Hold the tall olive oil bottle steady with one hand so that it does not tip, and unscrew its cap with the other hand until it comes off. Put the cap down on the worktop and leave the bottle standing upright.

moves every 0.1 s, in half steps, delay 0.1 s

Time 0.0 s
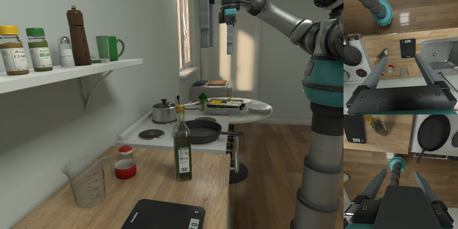C516 R556507465501600500527500596080e597458518 L522497388500600500472500404080e576452349

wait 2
Le509488507
Le513480511
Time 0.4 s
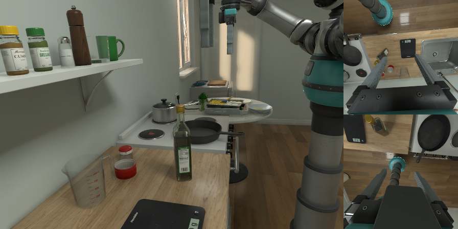C516 R556507465501600500527500596080e597458518 L522497388500600500472500404080e576452349

R498502500500500502500 L502502500504506504473
R494510494501498508500 L504514498515522513500
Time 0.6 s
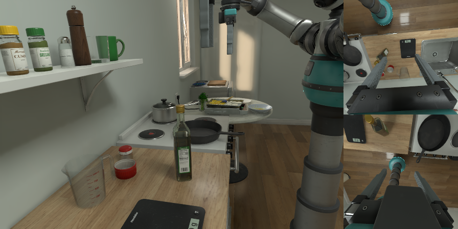C516 R555507465500600500527500596080e597458518 L522497388499600500471500404075e578450349

R487522489501494512500 L507530491524542524500
R479534482501492518500 L517548485527562534500
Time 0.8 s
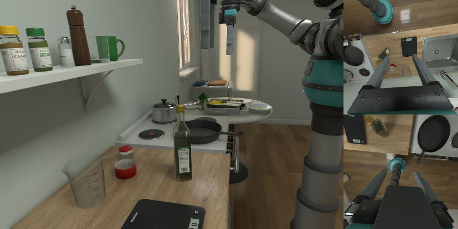C516 R554508465497600500526501597080e597458519 L523500388493599508461505408057e581455341

R472542480502492522500 L523560484523572538500
R472546480503494520500 L521560488515566539500
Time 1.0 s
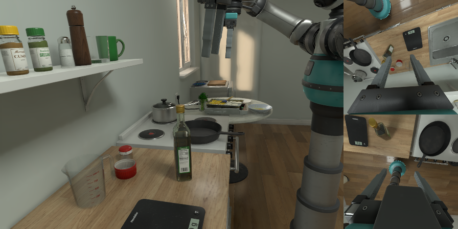C516 R553511463492600500524502597080e596459519 L524504386485597517444506417053e584462334

R473544482501494518500 L517556491509558537500
R472546480501494518500 L518558497505556536500
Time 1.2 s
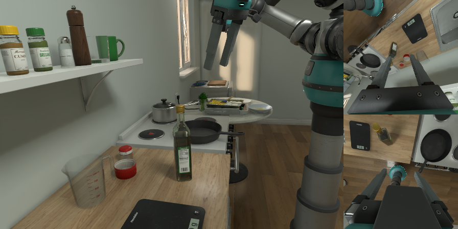C516 R550516461484599501521502598080e595460519 L527510385476593528424500435053e588477325

R470548478501494518500e485508491 L516566505501558538500e506678496
R470552476501492520500 L513568511497562542500
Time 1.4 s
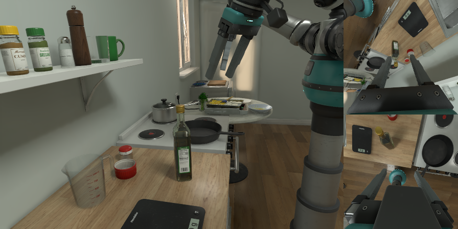C516 R547521459477597501518503598080e593462518 L529517384470589536413490452053e590495321

R468556476502492522500 L506566524489564543500
R466558476502492522500 L499562536481566541500
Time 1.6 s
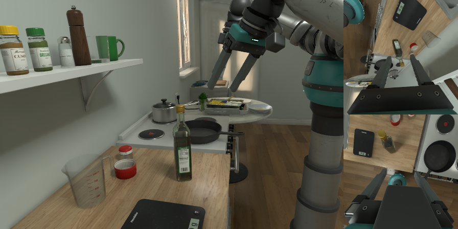C516 R544527456470596501515504599080e591463517 L530524385465584542407475473053e590515323

R466560474502492522500 L488550555475566540500
R468556474502492522500 L480540562475562536500
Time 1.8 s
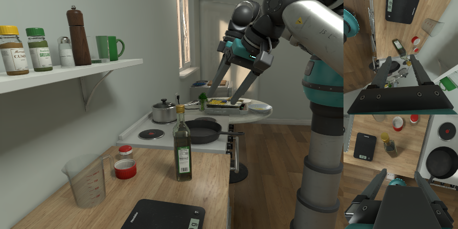C516 R540534454463593501512504599080e588465515 L530531389463581546409459499053e592524325

R476542480501494516500 L482524549478546524500
R485526489501496512500 L487510535483530513500
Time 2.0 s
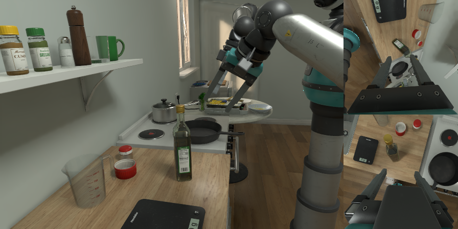C516 R536540451455589500508504600080e585468513 L528536396463580546418448525053e590521325

R489518493501496510500 L490504527487524509500e476442496
R491520491501496508500 L490504523489522509500e474474506
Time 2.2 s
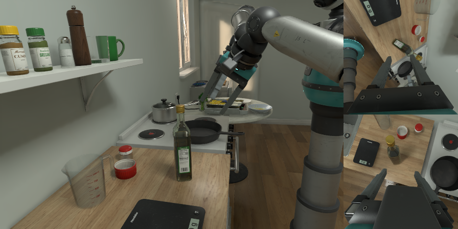C516 R535544449451587500507504600080e583470511 L526537400464582545425446538053e587514324

R489520491501498508500 L486504523489520509500e463510521
R485524491501498508500 L484504529485524509500
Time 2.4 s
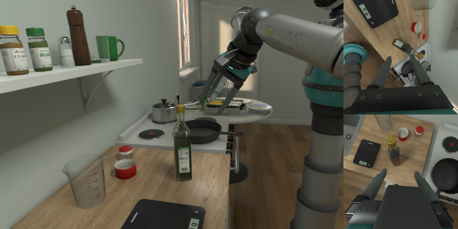C516 R534546448449586499505504600080e582471511 L525538402465583544431445547053e584511325

R481534489501496512500 L481504541477538510500
R479542485501494516500 L476502554469548512500
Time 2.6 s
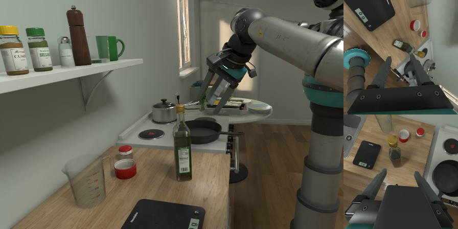C516 R532548447446584499504504600080e581473509 L523538405466584542437446556053e578515329

R477550482501492518500 L468500562463556511500
R472556480501492520500e474544474 L465496569458566507500e406488607
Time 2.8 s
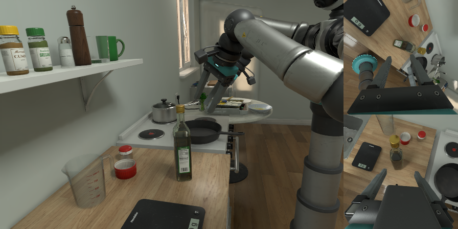C516 R530553446441581498501503600080e578477508 L521539411470587538451451573053e569520338

R473558484502492522500 L465492573456574505500e413450605
R477552486502492524500 L465490571456578501500e427420598
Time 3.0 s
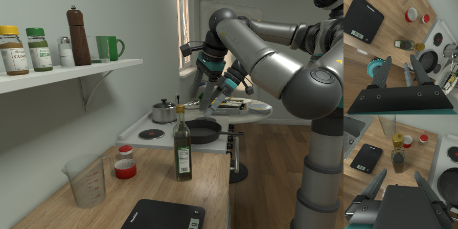C516 R527559444435576497498503600080e575482505 L517539419477592531472463589053e558519350

R483542491502492522500 L465488569460578497500e441404599
R488528495501494516500 L466486563465578492500e457406601
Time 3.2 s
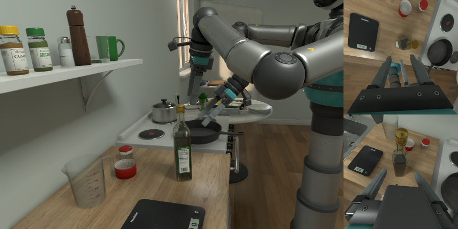C516 R524566442429570495495501600080e573488503 L513538427485597520501479598053e550511361

R492516499501498510500 L472486550471570490500
R496506498 L481490536479554489500e490446577
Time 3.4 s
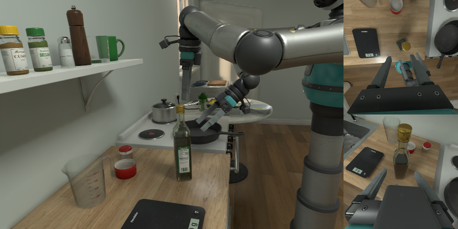C516 R523569441425566494492501600080e572492502 L510536434493599510530493595053e545500373

R500504498 L487496519487534493500e497456546
L492494507496518498500e499478520
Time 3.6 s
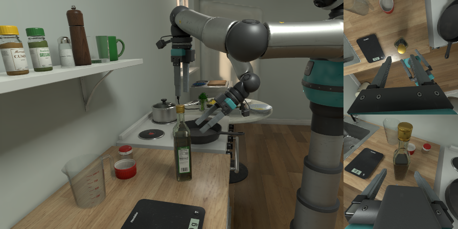C516 R523570441424564494492500600080e572494501 L507535439499600501552499585053e543492384

R500500500502498500500 L496498504500508500500e500494506
R500500500 L498500502500502500500
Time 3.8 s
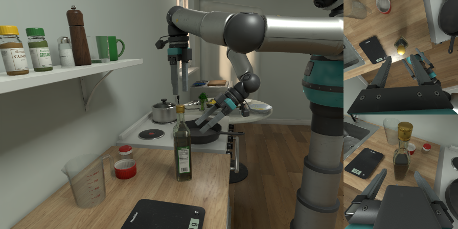C516 R523570441424564494492500600080e572494501 L507534440500600500556500583053e543491385

R500500500500500500500
hold
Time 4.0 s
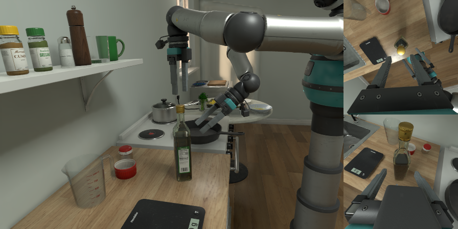C516 R523570441424564494491500600080e572494501 L506535440500600500557500582053e543491386

hold
R488512501500498500500 L498510500500504500500
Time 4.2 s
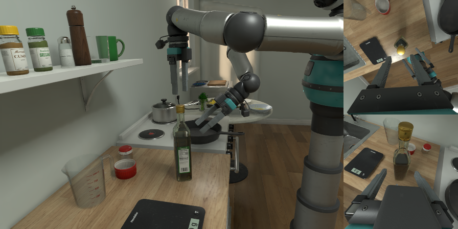C516 R523570441424564494491500600080e572494501 L507534440500600500557500582053e543491386

R474530502500496500500 L498524502500508500500
R456548501500496500500 L496538504500510500500
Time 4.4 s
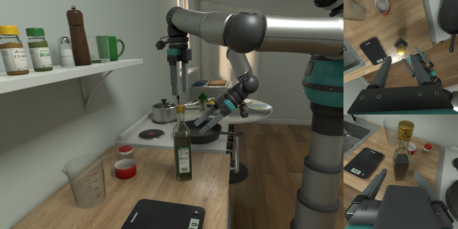C516 R521572441424564493491500600080e572494501 L506536440500600500558500581053e543491385

R444558498500496500500 L496548504500508500500
R437560495 L498550502
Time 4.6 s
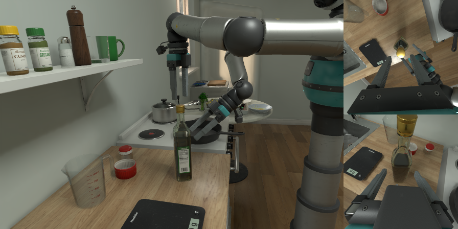C516 R515578441424564492489500599080e572498501 L506540440500600500561500579053e543493385

R437556495 L500548500
R452544496 L500536500
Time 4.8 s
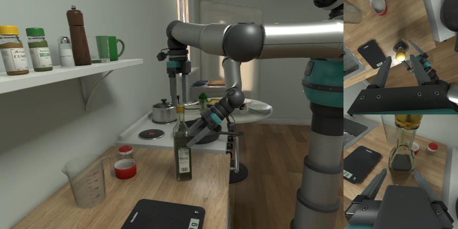C516 R508584440424564491488500599080e571503498 L506546441500600500562500578053e543496385

R468528498 L500524502
R486512499 L500512502
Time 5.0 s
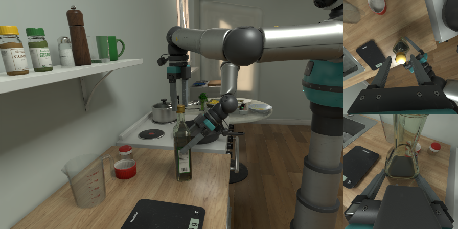C516 R503589440424564491488500599080e570508494 L506550441500600500562500579053e543499385

R496504500502500500500
hold
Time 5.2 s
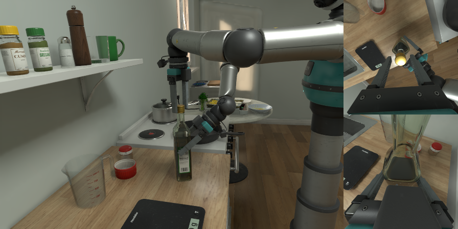C516 R502590440424564491488499599080e570509493 L506551441500600500562500579053e543499385

R500500500500500500460
R500498500500500500460
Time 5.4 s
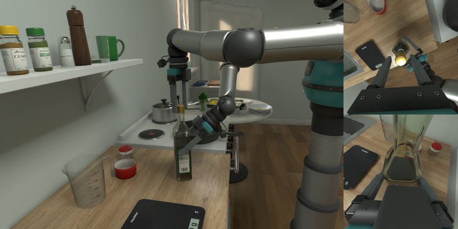C516 R502590440424564491488499599079e570509493 L506551441500600500562500579053e543499385

R500498500500500500460
R500500500500500500460
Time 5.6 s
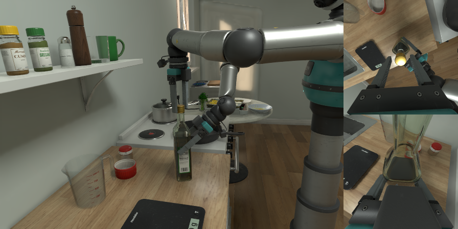C516 R502589440424564491488499599062e570508493 L506551441500600500562500579053e543499385

R500500502500500500490
R500500502500500500490 L500500500
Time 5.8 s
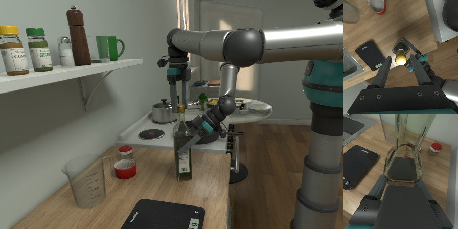C516 R502589440424564491488499599061e570508493 L506551441500600500562500579053e543499385

R500500502500500500490
hold
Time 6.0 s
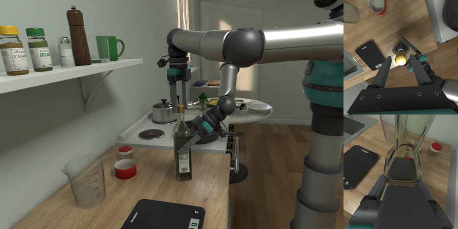C516 R502589440424564491488499599061e570508493 L506551441500600500562500579053e543499385

hold
hold
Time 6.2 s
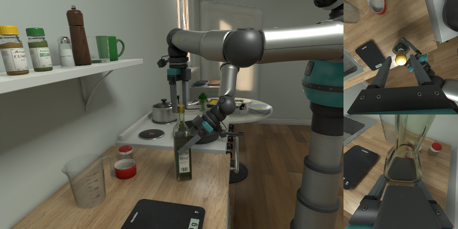C516 R502589440424564491488499599061e570508493 L506551441500600500562500579053e543499385

hold
L500500500500500500460
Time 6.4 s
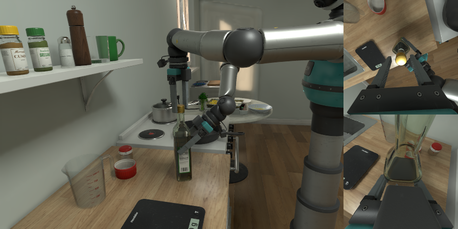C516 R502589440424564491488499599061e570508493 L506551441500600500562500579053e543499385

L500500500500500500460
L500500500500500500460
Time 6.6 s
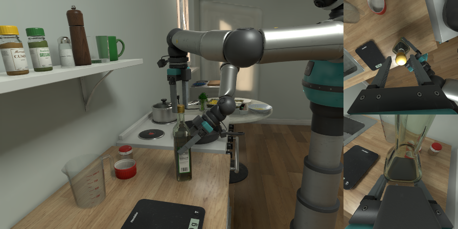C516 R502589440424564491488499599061e570508493 L506551441500600500562500579048e543499385

L500500500500500500460
L500500500500500500465
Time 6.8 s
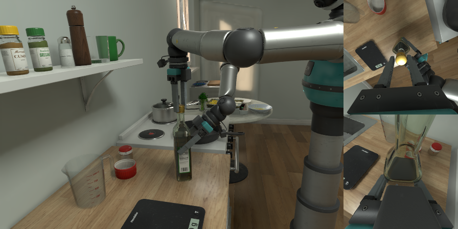C516 R502589440424564491488499599061e570508493 L506551441500600500562500578032e543499385

L500500500
L500500500500488500500
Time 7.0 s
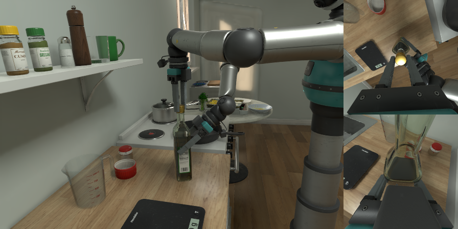C516 R502589440424564491488499599061e570508493 L506551441500600500562500578031e543499385

L500500500500464500500
L498500500500436500500
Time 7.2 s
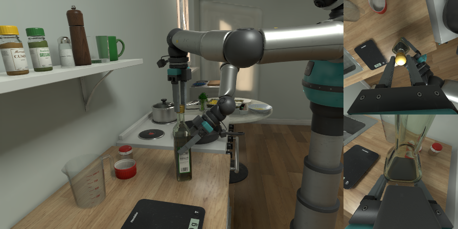C516 R502589440424564490486499599061e570508493 L506551441500600500553500585031e543500385

L498500500500410500500
L498500500500396500500e500494500
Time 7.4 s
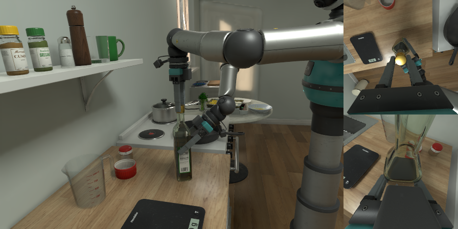C516 R502589440424565490486499599061e570508493 L506551441500600500533500595031e543500385

L500500500500392500500
L500500500500394500500
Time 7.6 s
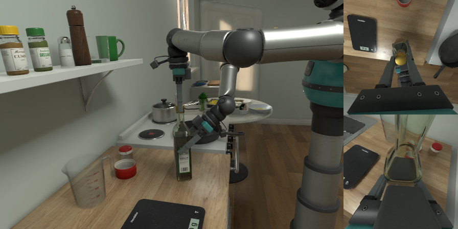C516 R502589440424565491487499599061e570508493 L506551441500600500483500598031e543499385

L500500500500394502500
L500500500500394502500
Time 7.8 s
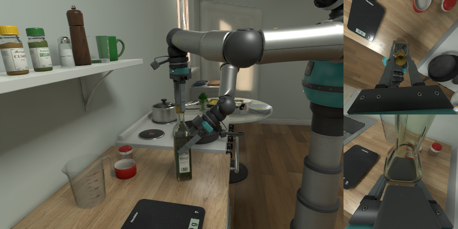C516 R502589440424565491487499599061e570508493 L506550441500600500454500589031e543500385

L498498498500394500500
L498498498500394500500
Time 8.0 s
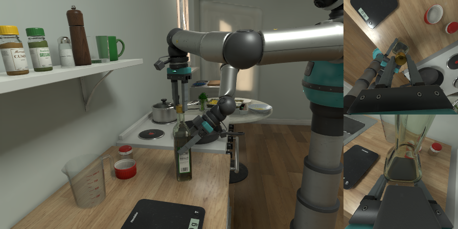C516 R502589440424564491487499599061e570508493 L506550441500600500423500564031e543500385

L500498498500394502500e502500494
L500498498500394502500
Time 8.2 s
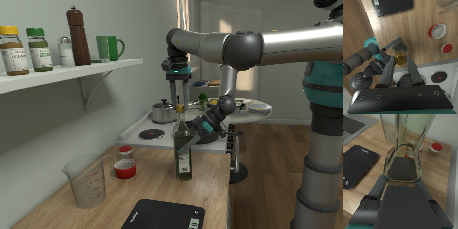C516 R502589440424564491487499599061e570508493 L506550441501600500404501529031e543501386

L498498498500394502500
L498498500500394502500
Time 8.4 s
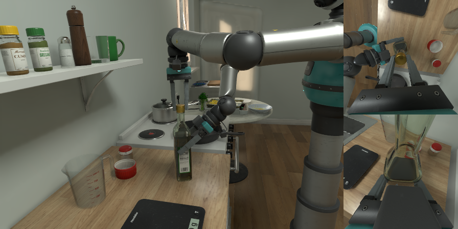C516 R502589440424564491488498599061e570508493 L506550441501600500401501489031e543501386

L500498500500394502500
L500498498500394502500e500496496
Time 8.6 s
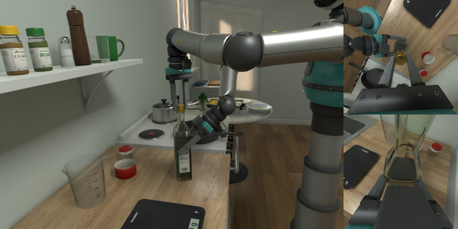C516 R502589440424564491487499599061e570508493 L506550441501600500413501451031e543502386

L500498498500394502500
L498498498500394502500
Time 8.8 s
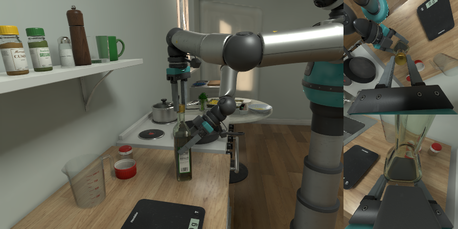C516 R502589440424564491488499599061e570508493 L506550441501600500439501421031e543502386

L500498500500394502500
L500498500498394502500
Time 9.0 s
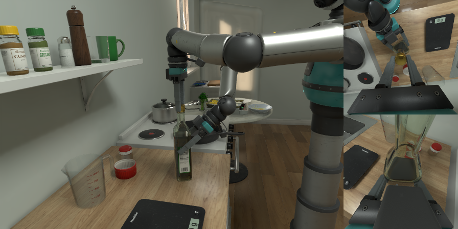C516 R502589440424564491488499599061e570508493 L506550441501600501474501403031e543502386

L500498500498396502500
L500498500500396502500
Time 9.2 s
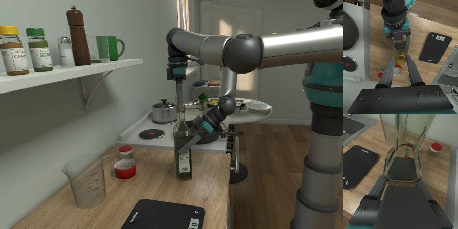C516 R502589440424564491488499599061e570508493 L506550441500600500514500401031e543503386

L500498498500394502500e500500498
L500498500500394500500
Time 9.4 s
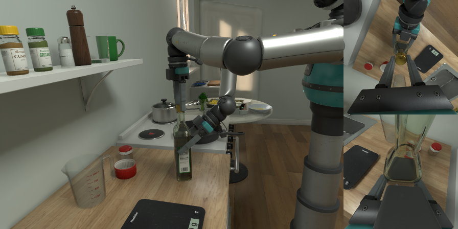C516 R502589440424564491488499599061e570508493 L506550441500600501551500414031e543504386

L500496500500394500500
L500494500498410500500
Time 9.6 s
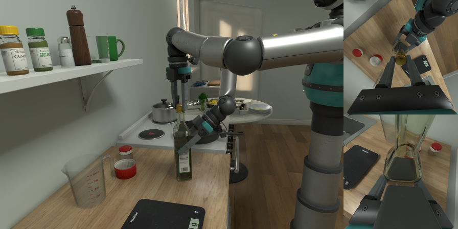C516 R502589440424564491488499599061e570508493 L506550441500600501581500441031e543504386

L500492500498438500500
L500494502500464500500
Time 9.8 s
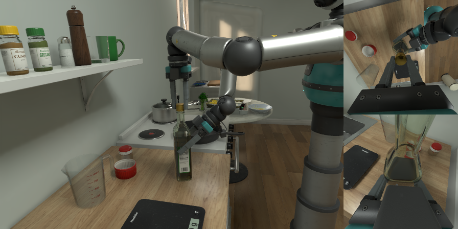C516 R502589440424564491488499599061e570508493 L506549441500600500595500468031e543505387

hold
hold
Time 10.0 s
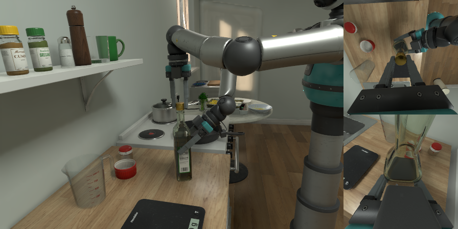C516 R502589440424564491488499599061e570508493 L506548441500600500598500478031e543505387

L500502500500500500500
hold
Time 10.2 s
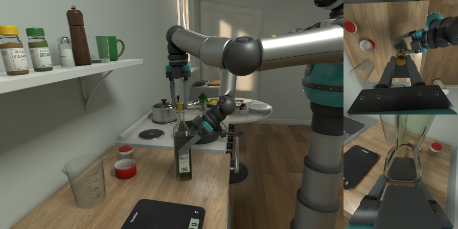C516 R502589440424564491488499599061e570508493 L506549441500600500598500478031e543505387

L500500500
L500490500500502500500
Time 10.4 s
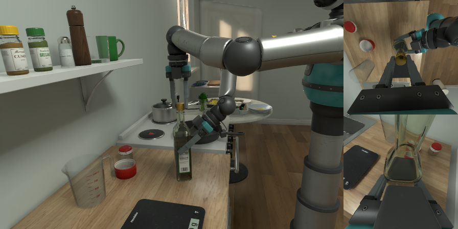C516 R502589440424564491488499599061e570508493 L506549441500600500598500479031e543505387

L500476500500504500500e500478496
L502466494500508500500e497464492
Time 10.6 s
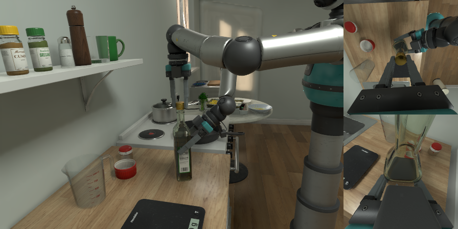C516 R502589440424564491488499599061e570508493 L506546441500600500597500477031e543503387

L503464480500512500500e498462476
L507472455500512500500e505468454
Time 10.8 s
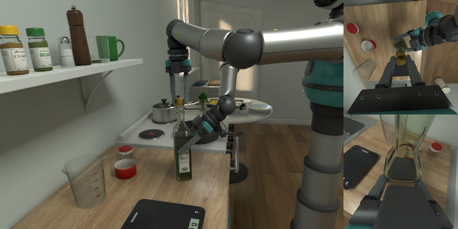C516 R502589440424564491488499599061e570508493 L506543440500600500597500474031e543500386

L511484427500512498500e511484427
L516506411500514498500
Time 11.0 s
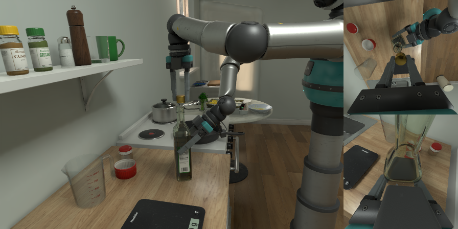C516 R502589440424564491488499599061e570508493 L507540434500600500595500470031e543497381

L515530409500514498500
R500500500 L512556421500514498500
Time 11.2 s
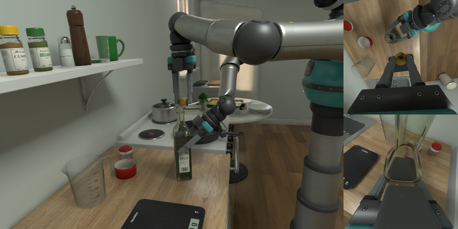C516 R502589440424564491488499599061e570508493 L508542423500600500593500464031e545497372

L509576437500514500500
L509588453500514500500
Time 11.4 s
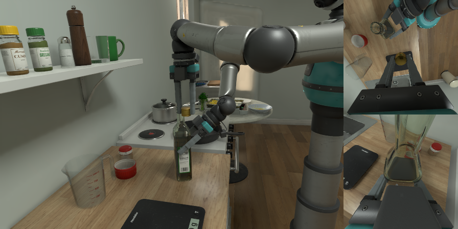C516 R502589440424564491488499599061e570508493 L510549415500600500591500459031e548500363

L508594465500512500500
L504598476500512500500
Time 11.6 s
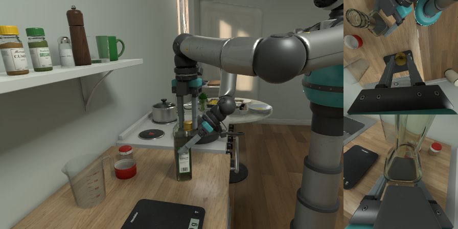C516 R502589440424564491488499599061e570508493 L510559410500600500589500455031e550505358

L503602484500514500500
L501602488500514500500
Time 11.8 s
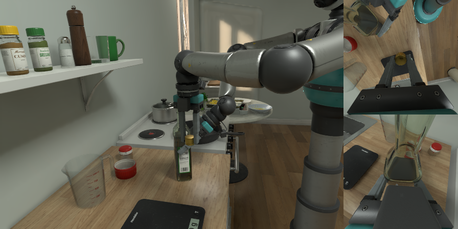C516 R502589440424564491488499599061e570508493 L511570408500600500587500450031e552509355

L501602492500514500500
L502600496500514502500
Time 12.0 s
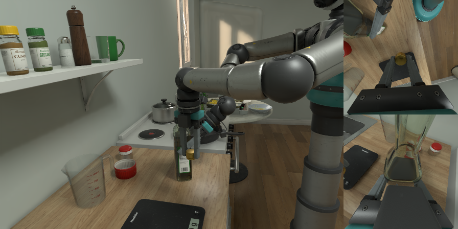C516 R502589440424564491488499599061e570508493 L511584406501600500583499445031e554516355

L502602498500514502500
L500600498500512500500
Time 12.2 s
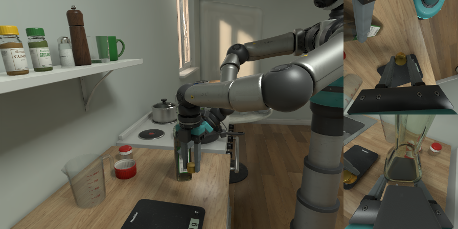C516 R502589440424564491488499599061e570508493 L511593406500600500581500441031e554519356

L498598500500512500500e504536526
L500588500500512502500e504532524
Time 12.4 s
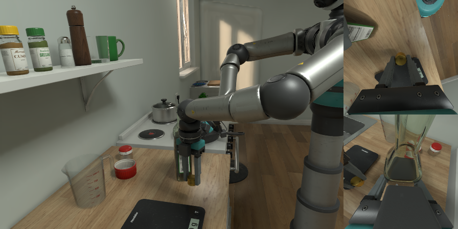C516 R502589440424564491488499599061e570508493 L511604406501600500578499438031e555524358

L500566500500510502500e503526520
L500546500500506500500
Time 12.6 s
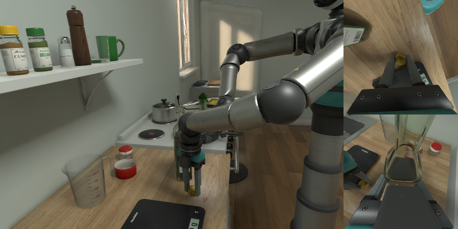C516 R502589440424564491488499599061e570508493 L511614406500600500575499434031e555527361

L500528500
L500514500
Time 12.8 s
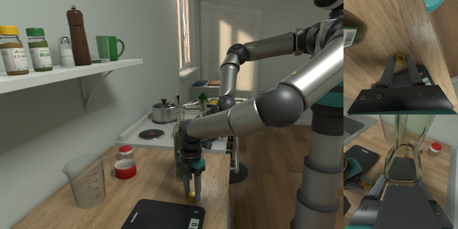C516 R502589440424564491488499599061e570508493 L511618406501600500574499433031e555530363

L500504500
hold
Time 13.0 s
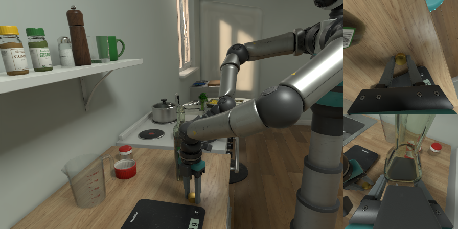C516 R502589440424564491488499599061e570508493 L511619406500600500574500433031e555530364

L500502500500500500500
hold
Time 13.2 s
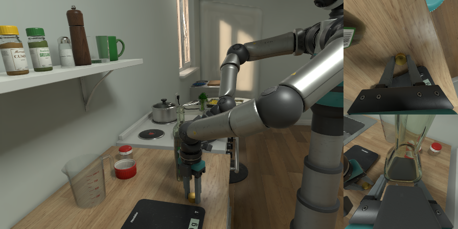C516 R502589440424564491488499599061e570508493 L511619406500600500574500433031e555530364

R500500500498500500519 L500502500500500500518
hold
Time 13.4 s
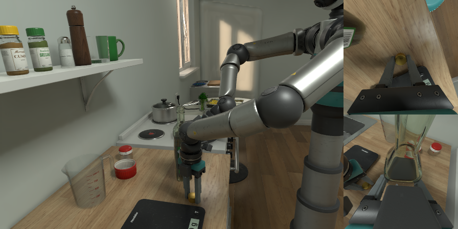C516 R502589440424564491488499599067e570508493 L511619406500600500574500433031e555530364

hold
hold
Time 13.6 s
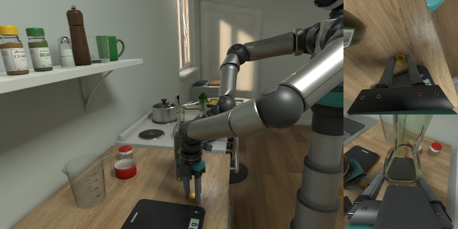C516 R502589440424564491488500599080e570508493 L511619406500600500574500433031e555530364

hold
hold
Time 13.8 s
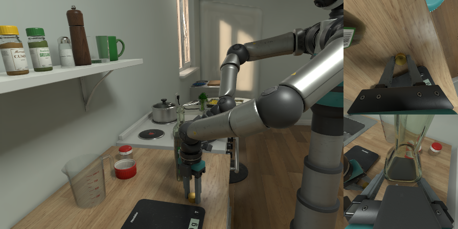C516 R502589440424564491488500599080e570508493 L511619406500600500574500433037e555530364

hold
hold
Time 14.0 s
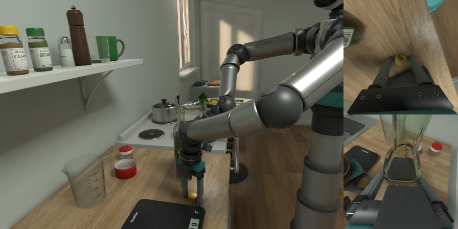C516 R502589440424564491488500599080e570508493 L511619406500600500574500433049e556530364

R506494502 L500492500
R518484503 L500478500
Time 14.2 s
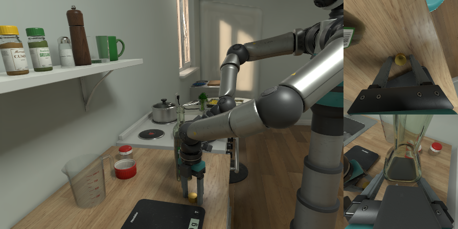C516 R503589440424564491488500599080e570508493 L511619406500600500574500433049e556530364

R534470504 L500458500
R550454504 L500436500
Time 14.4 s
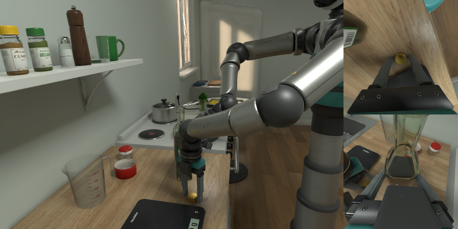C516 R505587440424564491488500599080e571507495 L511616406500600500574500433049e555530363

R563446505 L500424500
R565444505 L500422500
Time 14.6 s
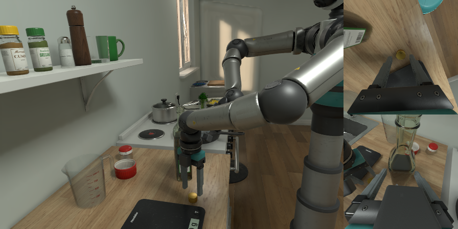C516 R512582441424564491488500599080e571503498 L511608406500600500574500433049e555527360

R557452506 L502434500
R542466505 L500450500
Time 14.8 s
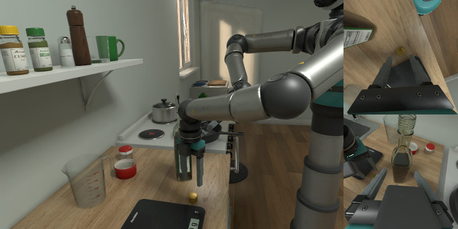C516 R519576442424564491488500599080e572499501 L511599406500600500574500433049e555523358

R524480502 L500470500
hold
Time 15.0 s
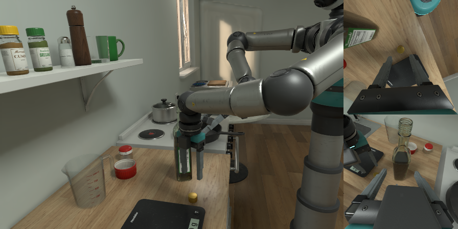C516 R523572442424565491488500599080e573496504 L511595406500600500574500433049e555521356

hold
hold
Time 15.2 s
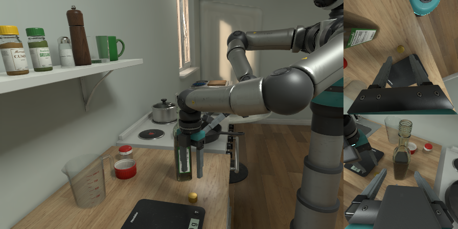C516 R523572442424564491488500599080e573495504 L511594406500600500574500433049e555520356

L500500500
hold
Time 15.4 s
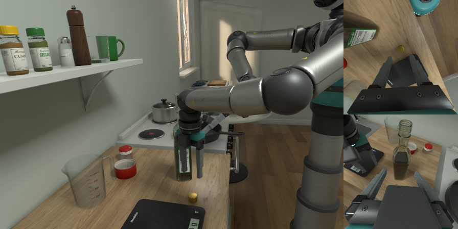C516 R523572442424565491488500599080e573495504 L511594406500600500574500433049e555520356

hold
hold
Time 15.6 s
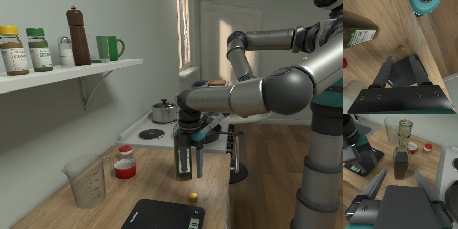C516 R523572442424565491488500599080e573495504 L511594406500600500574500433049e555520356

hold
hold
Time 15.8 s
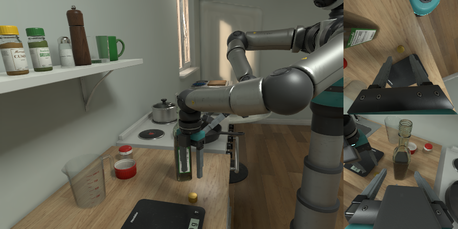C516 R523572442424565491488500599080e573495504 L511594406500600500574500433049e555520356

done
